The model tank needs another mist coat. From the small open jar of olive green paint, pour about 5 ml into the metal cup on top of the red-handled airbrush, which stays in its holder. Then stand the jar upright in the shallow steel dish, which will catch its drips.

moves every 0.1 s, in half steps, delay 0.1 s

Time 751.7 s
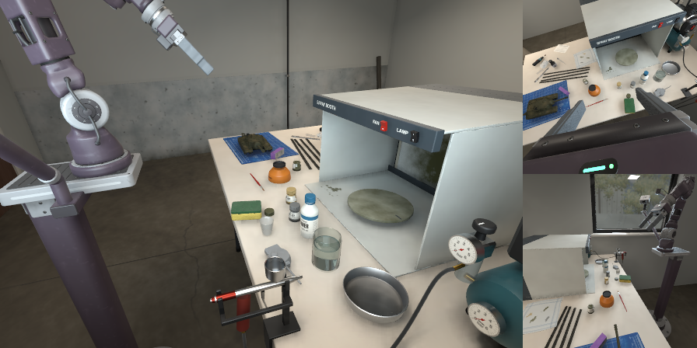C525 R465510445563577510519498402110e391440387

hold
R503506503
R509514510
R519526522
R531542533501500498497
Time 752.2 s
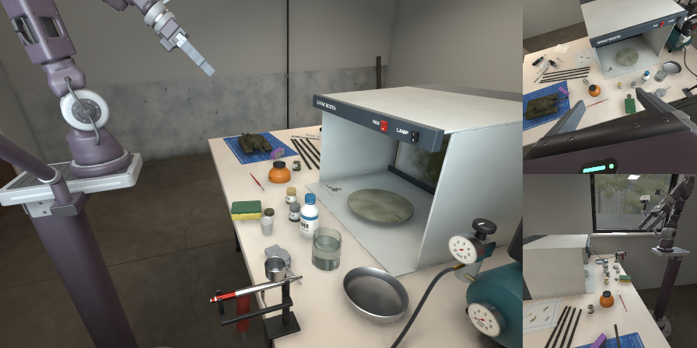C525 R467512447563577510518498402110e392439389

R540556544
R545568553501498498487
R549574559
R549576560501498498477
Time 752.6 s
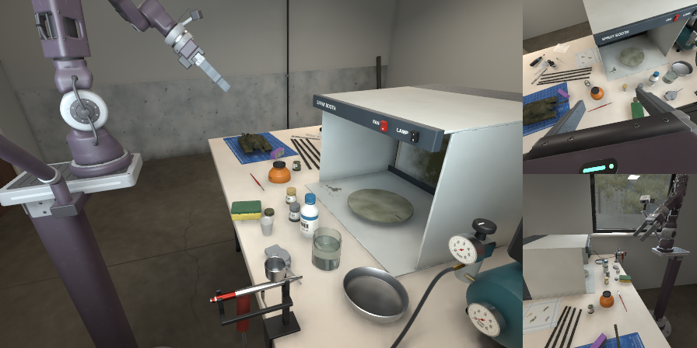C525 R475525456564576510518498402104e407439399

R552576562503498497500
R552576562503498497490
R551576560503498497500
R552576562503498497490
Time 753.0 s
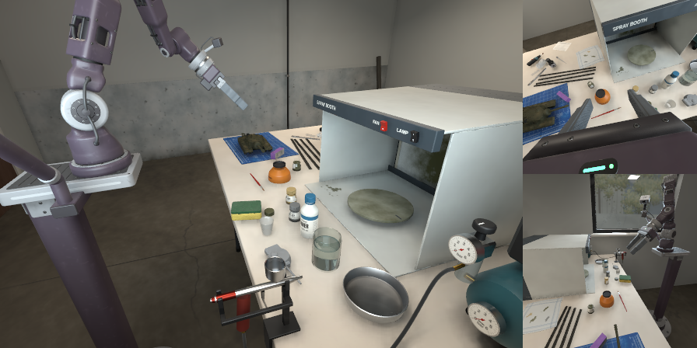C525 R486541469565575511519498402077e429446415

R552574564
R554574561503498497490
R552576562
R552574562503498495494
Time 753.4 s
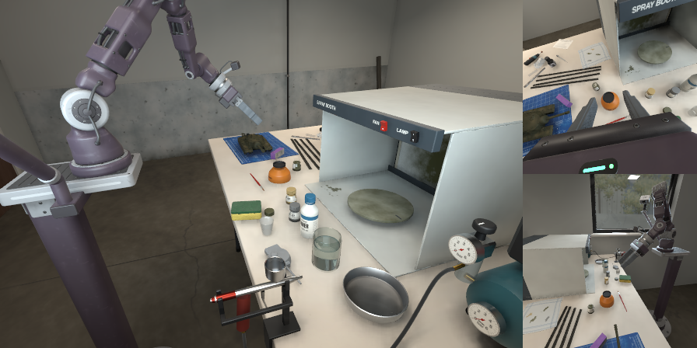C525 R497557481566574512519499402057e446460429

R552576562
R551576560
R553576557503498497500
R556578554
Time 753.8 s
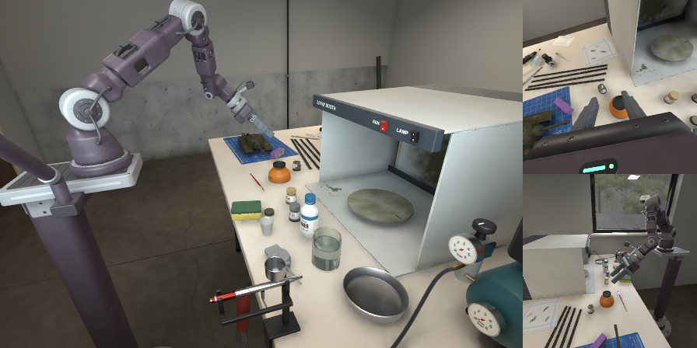C525 R508573494568573512519499402051e456477441

R557578550503498497500
R557578544
R552574535501498498500
R545562524
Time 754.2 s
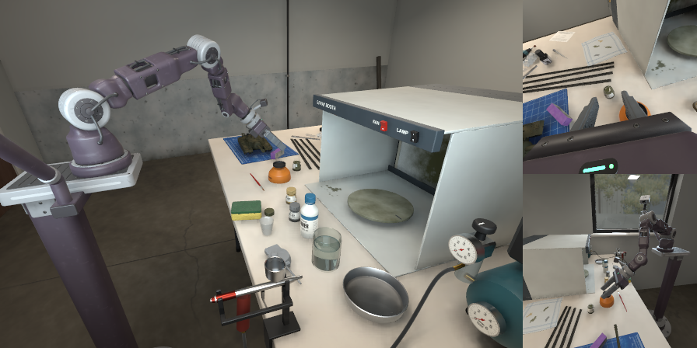C525 R520590504568572513520500402051e461497449

R534546515501498498500
R525530507
R514518506
R507506502
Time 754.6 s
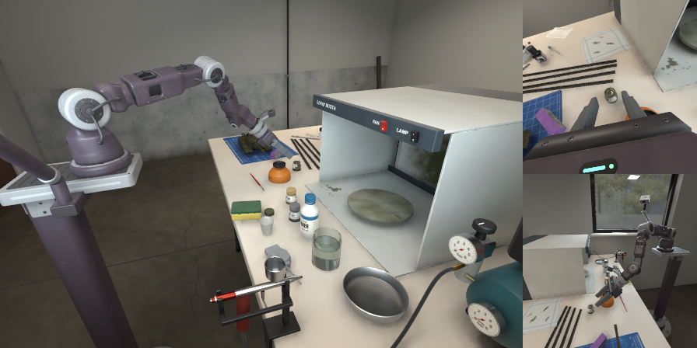C525 R526599506569571514520500402051e463511452

hold
hold
R501502502
R507508502
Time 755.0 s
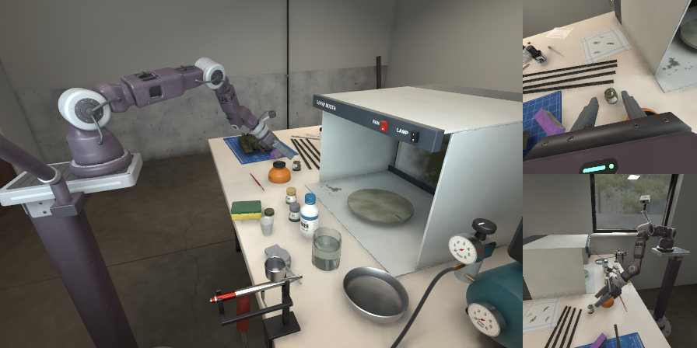C525 R527600507569571514520500402051e463512452

R513518502
R525532505
R531542507
R531542507
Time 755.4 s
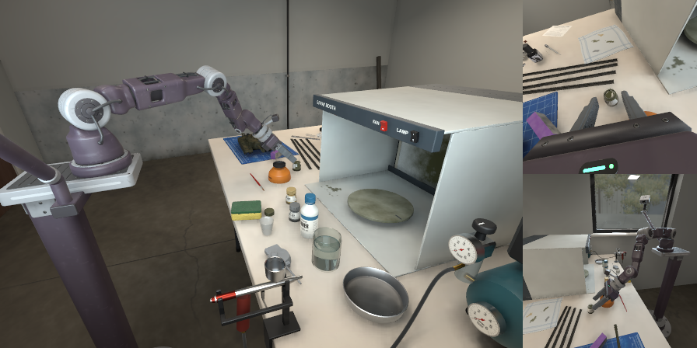C525 R531605507569571514520500402051e463517452

R527538507
R520528504
R512518505
R505510503
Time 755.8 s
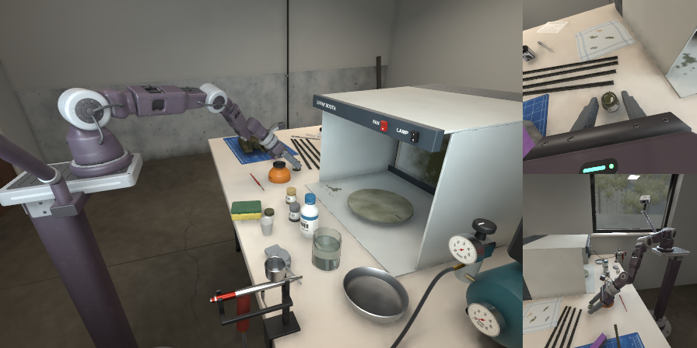C525 R535612508569571514520500402051e462530453

hold
hold
R502498499501500498478
hold
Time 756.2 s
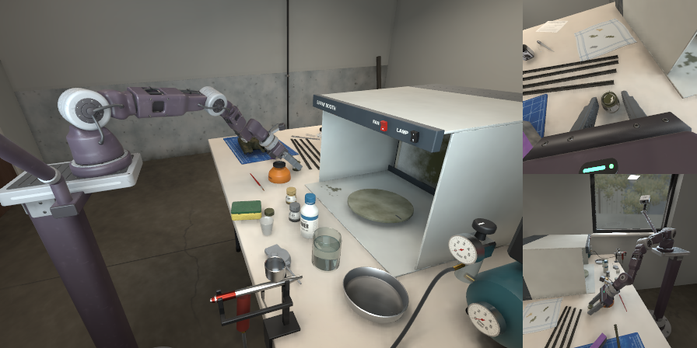C525 R536613509569571514520500402051e462532453

R500500500500500500500
hold
hold
hold
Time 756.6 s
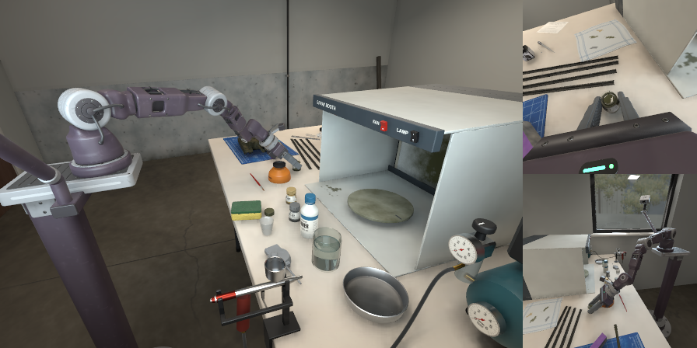C525 R536613509569570515520500402036e462532453

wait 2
R498490499500500500490
R495478497e510472493
R489464493
R485452486501502502500
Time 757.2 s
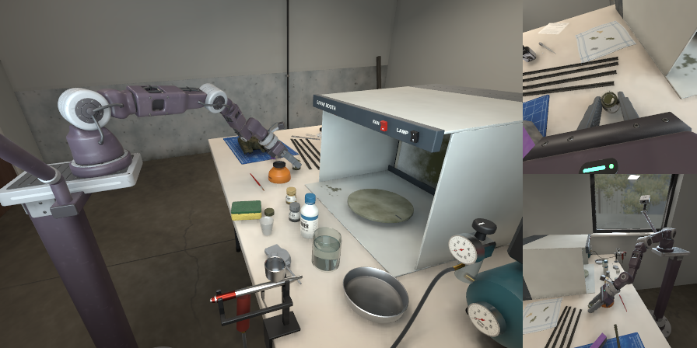C525 R536611508570570515520500402035e463529453

R485440465499510502500
R485434444498520501500
R489436422498530501500
R492446404498536501500
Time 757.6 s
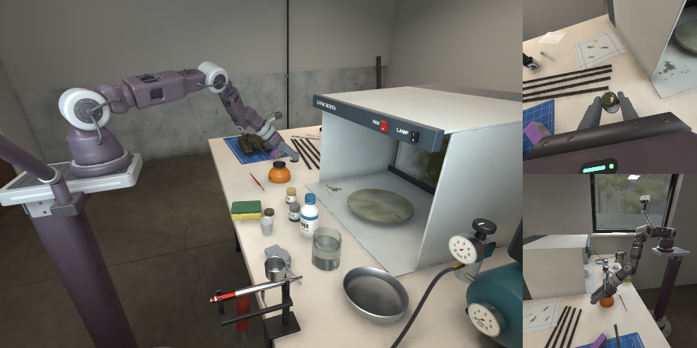C525 R532599502570571510514500401035e465512450

R495456391498538501500e507436469
R497466386500538500500e511448466
R499474384500538500500e511456466
R498480382498540501500
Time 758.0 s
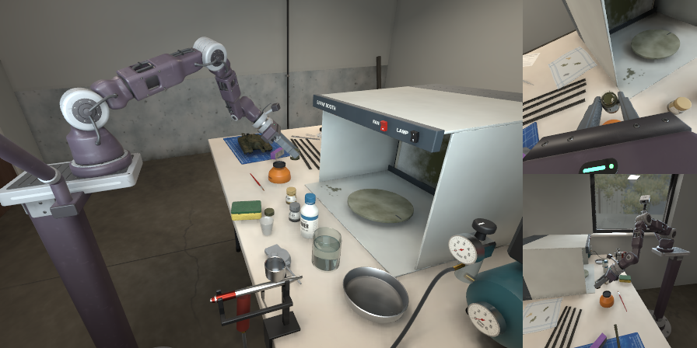C525 R531589480570571493489501401035e466498443

R496482382498538501500
R494484383498538501500
R494484381498538501500
R491482384498538501500
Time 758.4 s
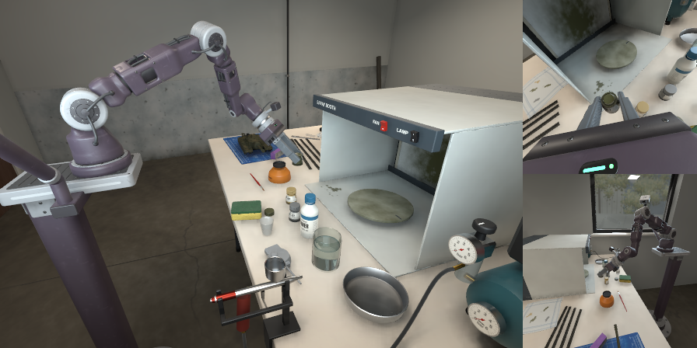C525 R530585459567571476466501406035e468489436

R489482384498540501500
R484482384499540502500e509476460
R482482384498538501500e510474455
R478484385500538500500
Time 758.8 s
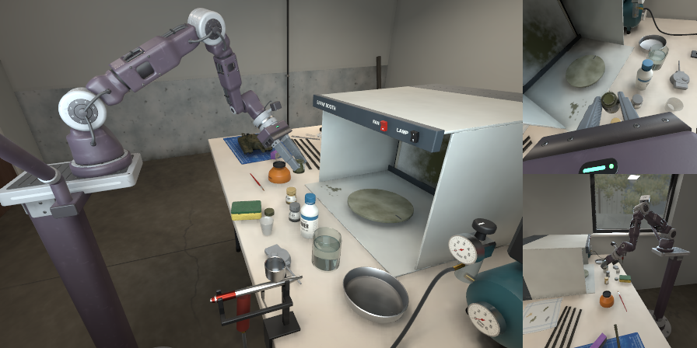C525 R528581432556571457439500421035e469483428

R477484386500538500500
R473482387498538501500
R471482388498538501500
R469482390498538501500
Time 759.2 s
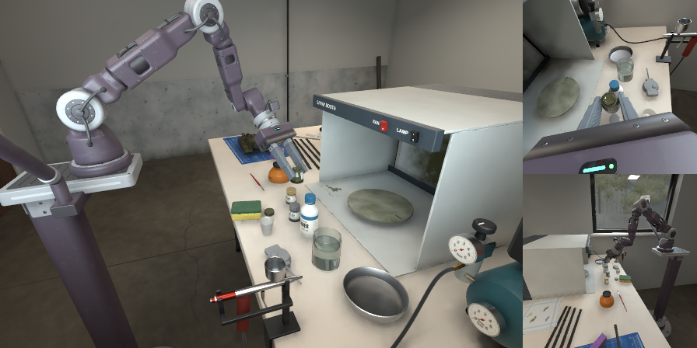C525 R523577408543571444421500439035e470477419

R467482389500538500500
R465482389500538500500
R464484392498538501500
R464486392498538501500
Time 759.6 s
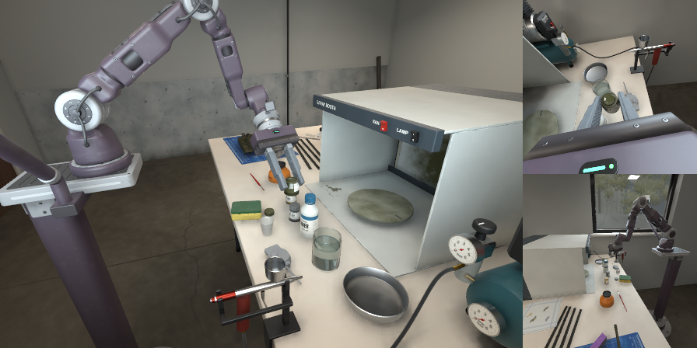C525 R516574385527571435407501462035e469473410

R467488395498536501500e504492444
R467492397500534500500e504496444
R472496406500532500500e505502453
R477498417498528501500
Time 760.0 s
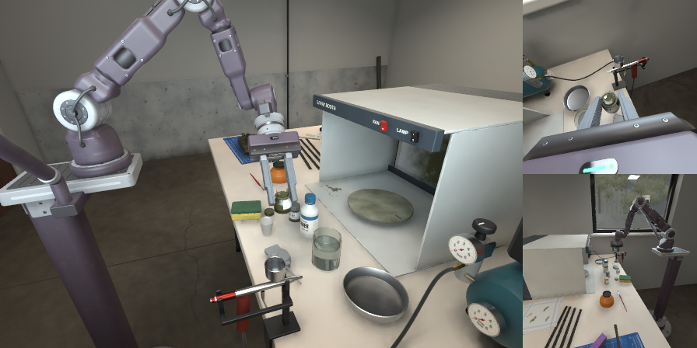C525 R508571362509571430401500488035e470471399

R483500434498520501500
R487500450500510500500
R493502462500504500500
R496502474
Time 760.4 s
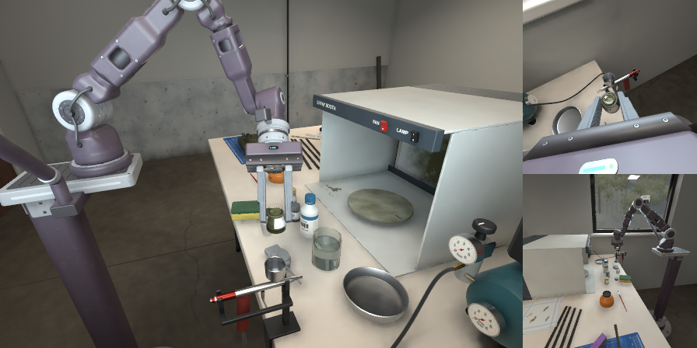C525 R504571348498571429400500503035e470471391

R499500488
hold
R500500500
hold
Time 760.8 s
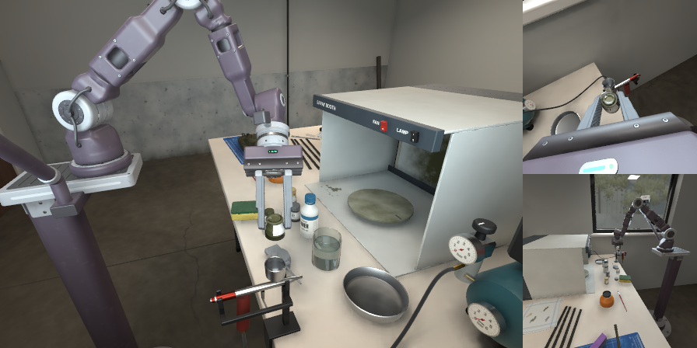C525 R504571344497571429400500504035e470471390

hold
hold
hold
hold
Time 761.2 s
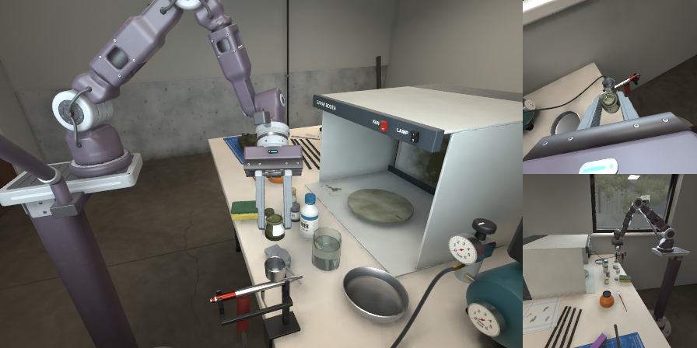C525 R504571344497571429400500504035e470471390

hold
R500500500504500501500
R499502498510500499500
R500504494518500499500
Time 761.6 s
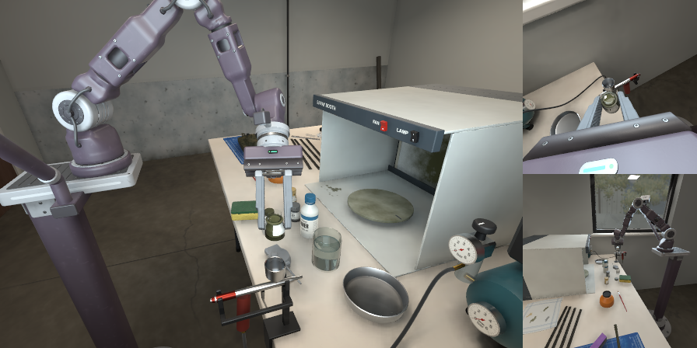C525 R504572344497571430400500504035e470471389

R499506490525500499500
R499506488529500500500
R498506486533500499500
R499506484537500497500
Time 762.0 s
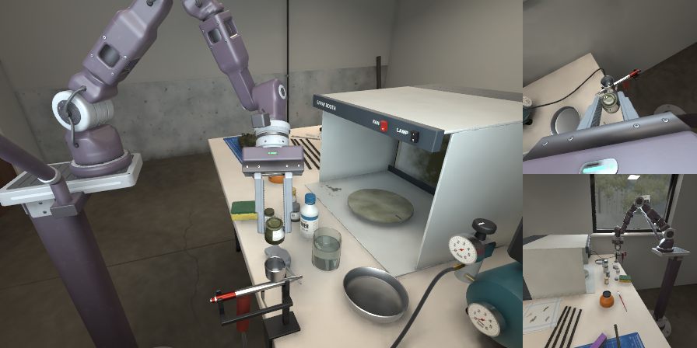C525 R503573342497582443400500504035e466468381

R499506484537500499500
R502504485537500499500
R500504485537500497500
R500504485537500497500
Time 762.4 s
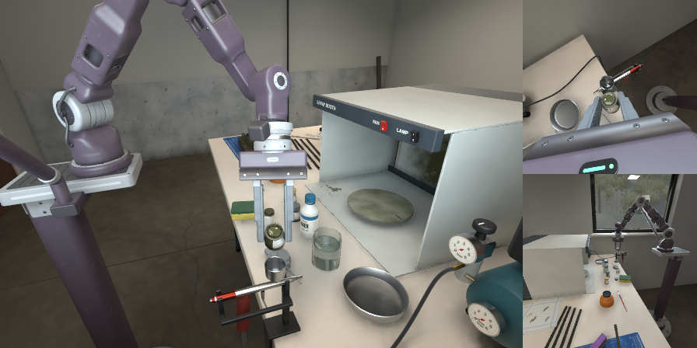C525 R503574339498594467400499504035e460466367

R499504488537500499500
R499504490537500499500e478526433
R500502492539500499500e486528446
R501502498541498498500e489534449
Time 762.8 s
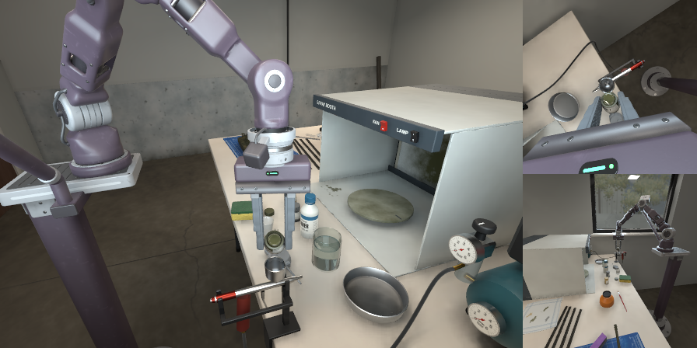C525 R503575337499600494400500504035e455470351

R501506504539498499500e498538459
R500506506539500499500e508540471
R500504506539500499500e515544475
R500502506541500498500e518552476
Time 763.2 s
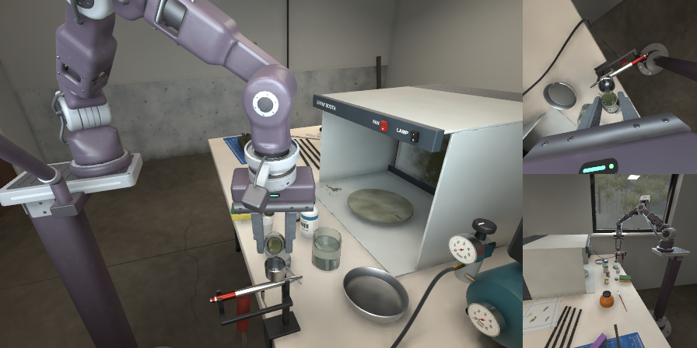C525 R503576337501597523400500504035e454478342

R500500506535500500500e520550482
R501500504508500500500e522508517
R499500498477500501500e523462556
R500498494461500501500e518440574
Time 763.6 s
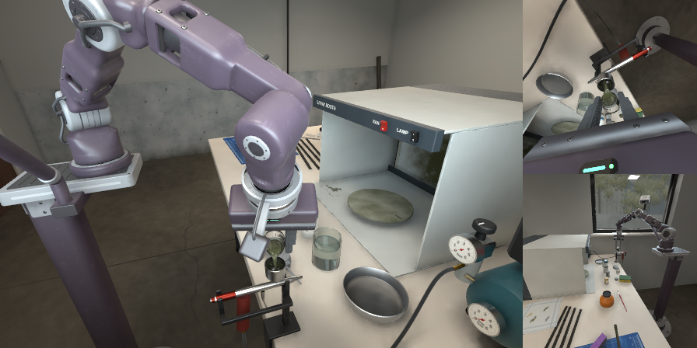C525 R503576338502590543400500504035e458485340

R500496492459500502500
R500494492459500502500
R498494494459500502500
R500496500459500502500
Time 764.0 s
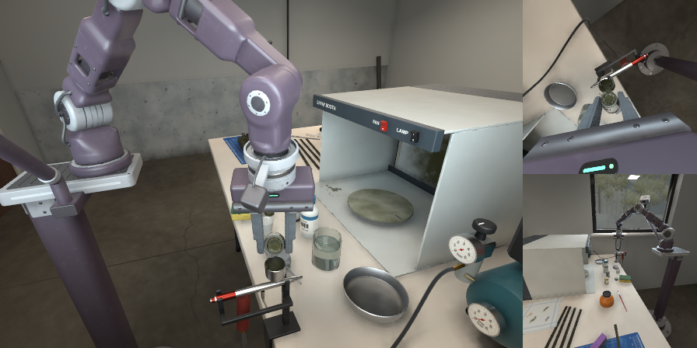C525 R503575336501599516400500504035e461474355

R500498506459500502500
R501496510459500502500
R501496512461500503500
R501496512463500503500
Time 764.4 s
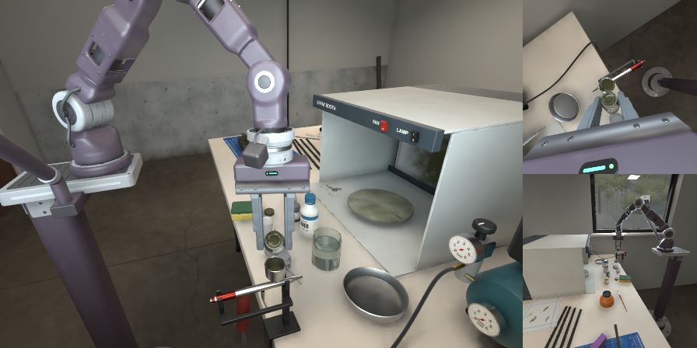C525 R503575337500599486400500504035e465468374

R500496515463498503500
R499494517463498501500
R501494516463500501500
R501494516463500501500
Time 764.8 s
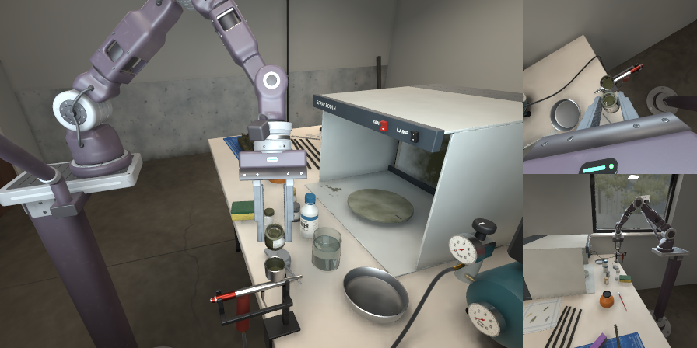C525 R503574340499592460400500503035e469470396

R501494516463500503500
R500492515467500501500
R500492513473500502500
R501496510480500502500
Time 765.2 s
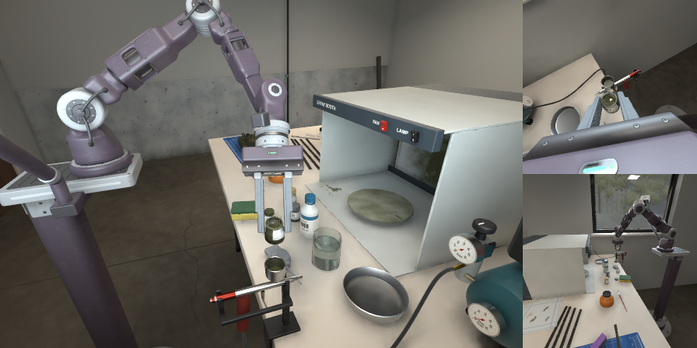C525 R503572343498578438400500504035e471480419

R502498506485500500500
R501498502492500500500
hold
hold
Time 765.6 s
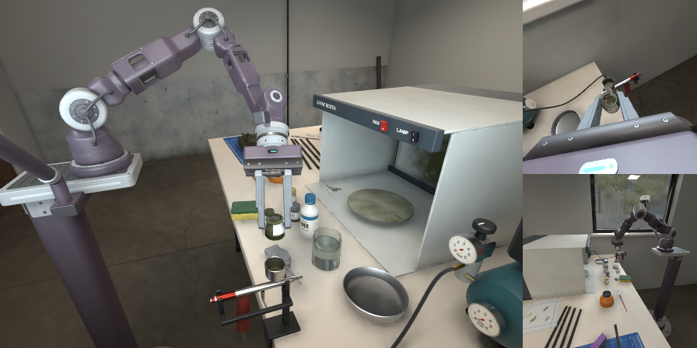C525 R504571345498571429400500503035e471486428

hold
hold
hold
hold
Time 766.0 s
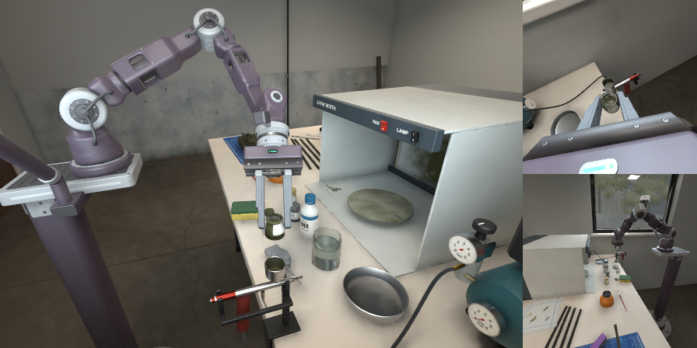C525 R504571345497571429400500503035e471486428

R502496499500498500500
R506494500500494500500
R516492499500488500500
R525492499500482500500
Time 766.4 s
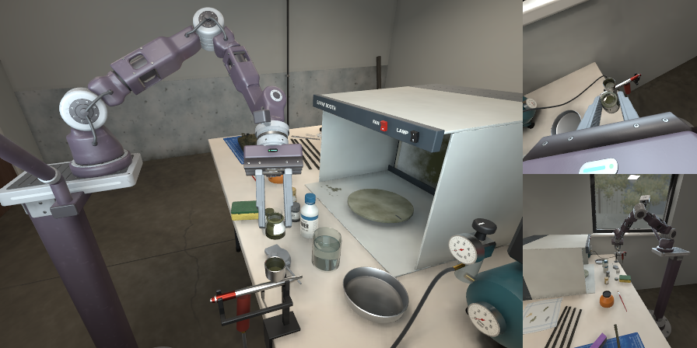C525 R504571345499571429400500502035e471486428

R534496496500476500500
R543500496499472498500
R548504494499468498500
R553508495500466500500
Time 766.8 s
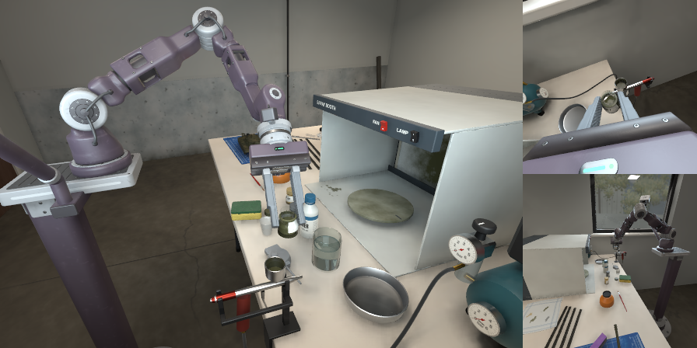C525 R511570344510571430401500486035e470486429

R553514495500464500500
R551520497499462498500
R549522498499462498500
R548524498500464500500
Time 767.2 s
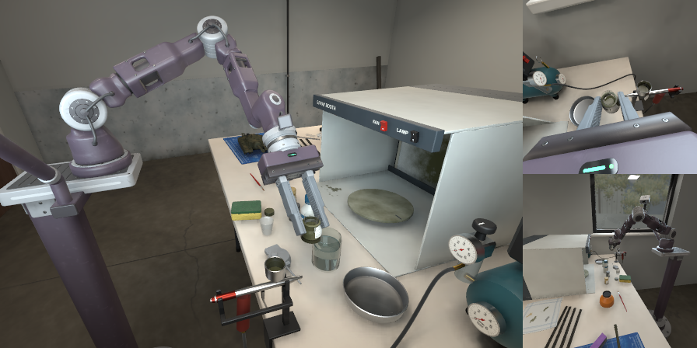C525 R522573343528571435408500461035e473491429

R548526498500464500500
R546526499499464498500
R544528500499464498500
R544528500500464500500
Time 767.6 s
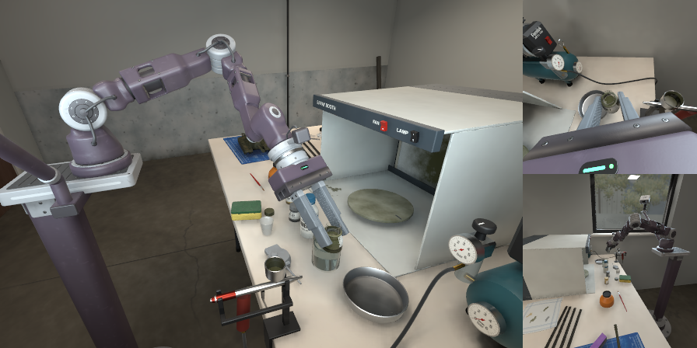C525 R532578342544571444421500438035e477501428

R546528499500464500500
R546528499500464500500
R544528500499464498500
R544528500499464498500
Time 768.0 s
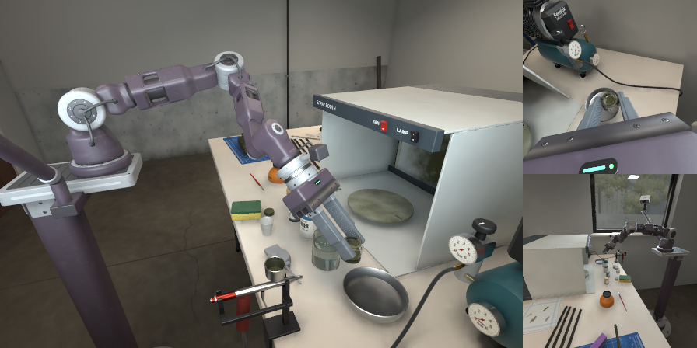C525 R542585342556571458440499420035e481510423

R542530500500464500500
R538532501500464500500
R530536504502464499500
R526540503502466499500
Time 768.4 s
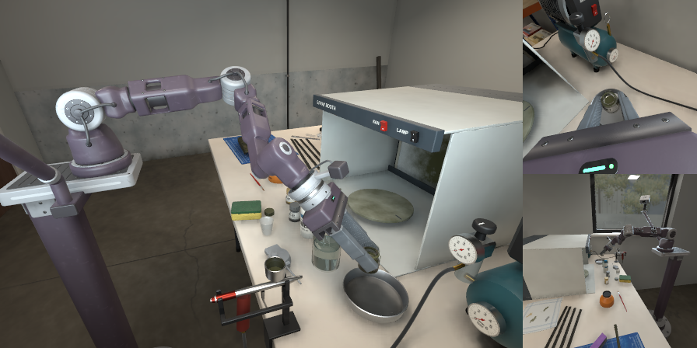C525 R550591342566571474463499407035e485518414

R518540503499470498500
R510534505499474498500
R507530504500478500500
R504526501500482500500
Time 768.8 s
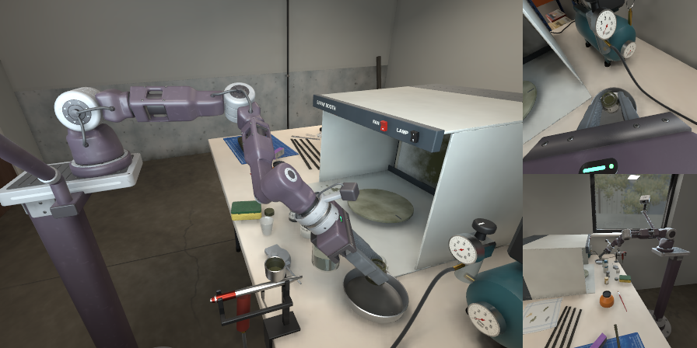C525 R555599343570570489485500401035e487527404

R500522500500490500500
R501516502500496500500
R500510500
hold
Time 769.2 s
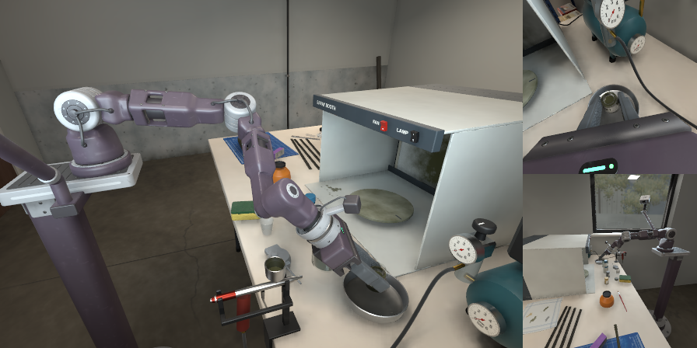C525 R555604344571570495494500400035e487531400

hold
R500500500
R500504500
R500510500
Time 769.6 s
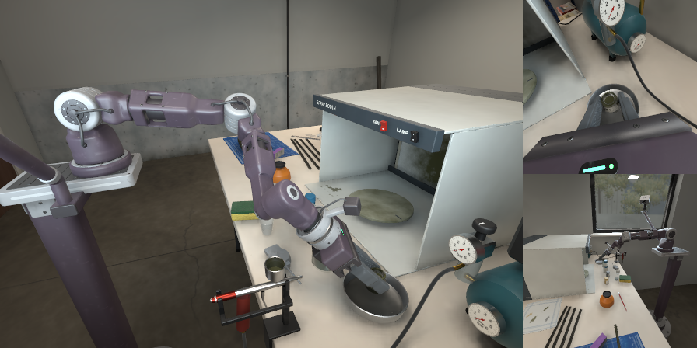C525 R555604343571571495494500400035e487531400

R500512500
R500510500
R499510498
R499512498
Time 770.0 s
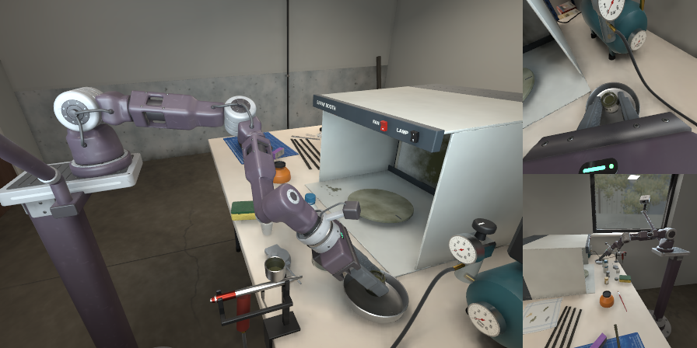C525 R555606344571571495494500400035e487533400

R500512500
R501512502
R501510502
R500510500
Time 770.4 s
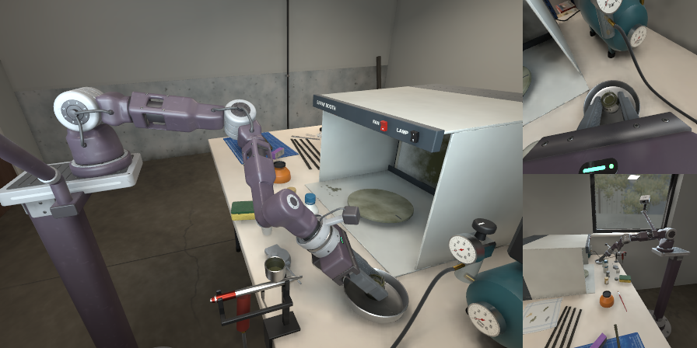C525 R555609343571571495494500400035e487535399

R498512501
R498512501
R500512500
R500510500
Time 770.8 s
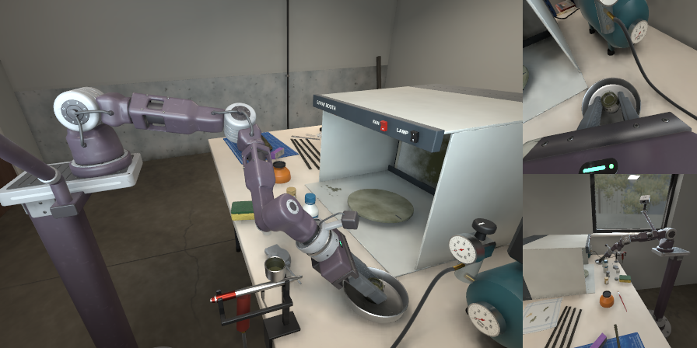C525 R555611343571571495494500400035e487537399

R500500500
hold
hold
hold
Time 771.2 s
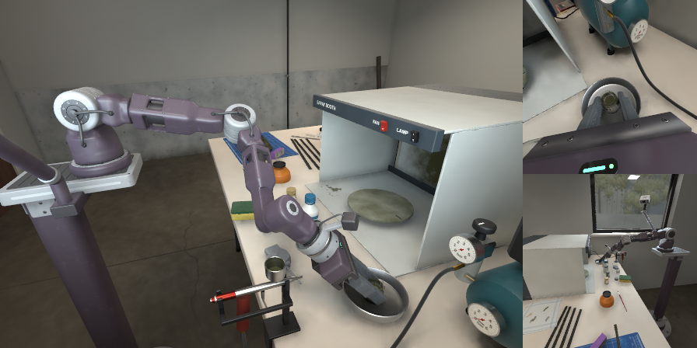C525 R555612343571571495494500400035e487537399

hold
hold
R500500500500500500513
hold
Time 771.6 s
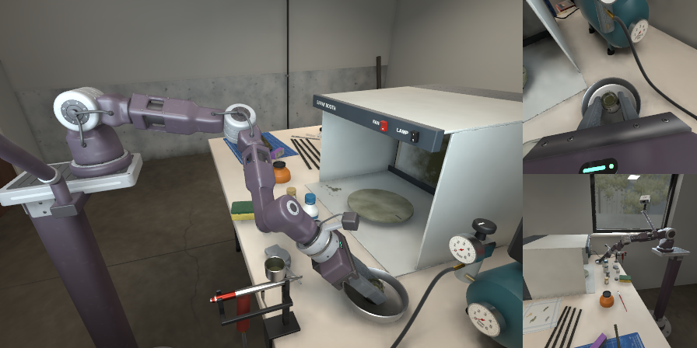C525 R555612343571571495494500400035e487537399

hold
hold
R498498501
R494490502
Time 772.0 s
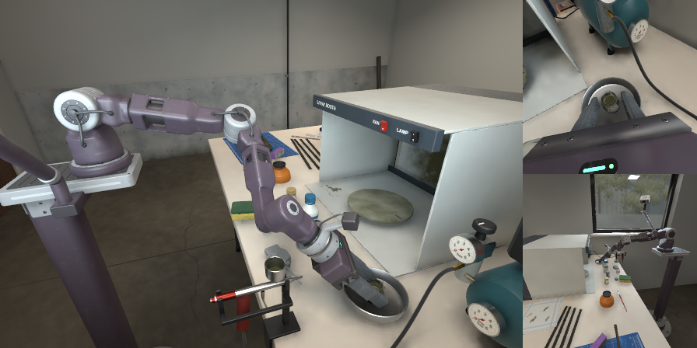C525 R555612343571571495494500400048e487537399

R488480501
R477464501
R469448501500498500508
R461434501
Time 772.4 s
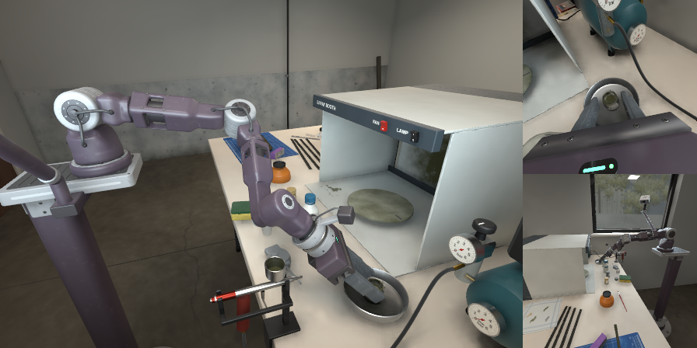C525 R552607344571570495494499400048e487533401

R457428502502500499518
R459432502
R463440501501500502503
R473456502
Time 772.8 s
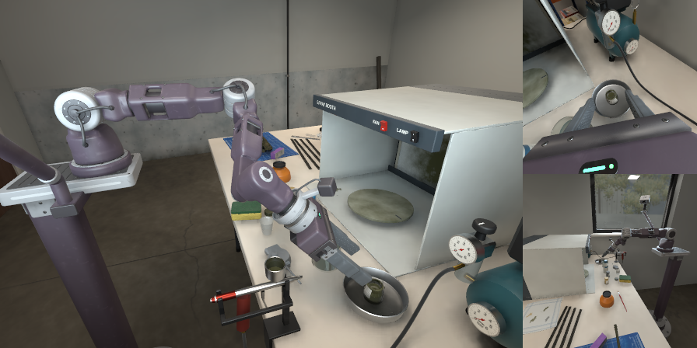C525 R544593344571570496494500400066e487522405

R484470501
R492484500
hold
hold
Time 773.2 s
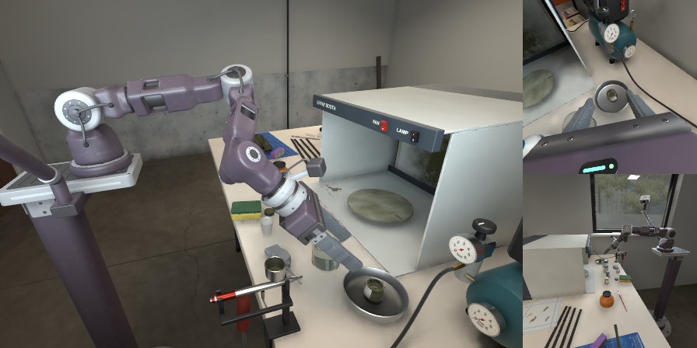C525 R539586344571571496494500400069e487516406

hold
hold
hold
hold
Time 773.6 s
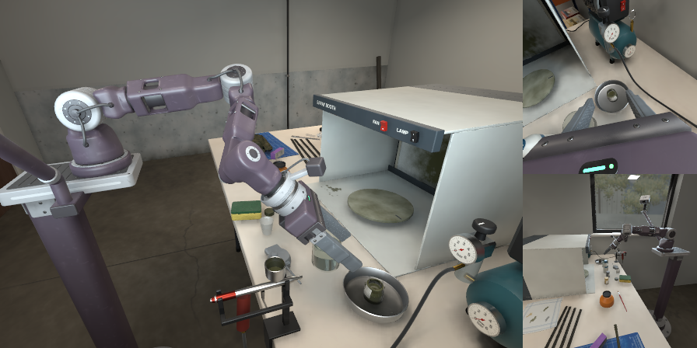C525 R539586344571571496494500400069e487516406

hold
hold
hold
hold
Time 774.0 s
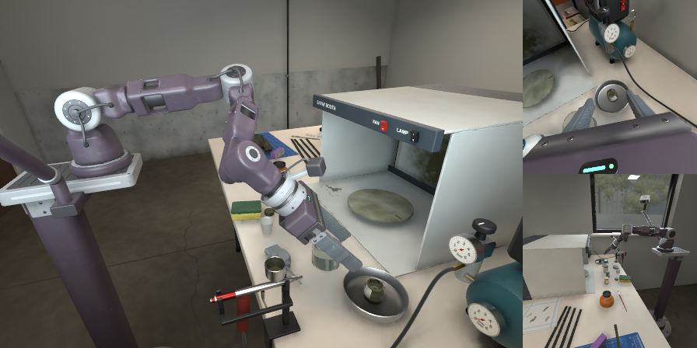C525 R540586344571571496494500400069e487516406

hold
hold
hold
hold
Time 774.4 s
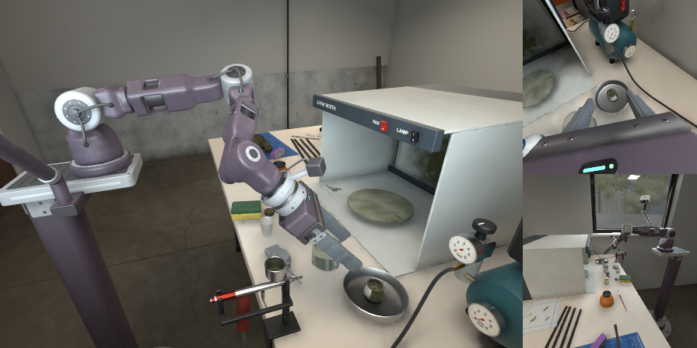C525 R540586344571571496494500400069e487516406

hold
hold
hold
hold
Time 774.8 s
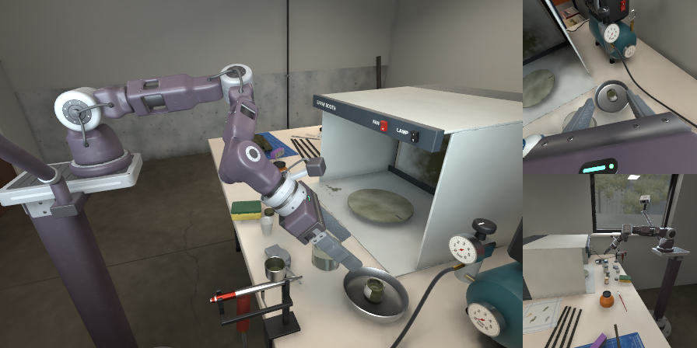C525 R540586344571571496494500400069e487516406

done
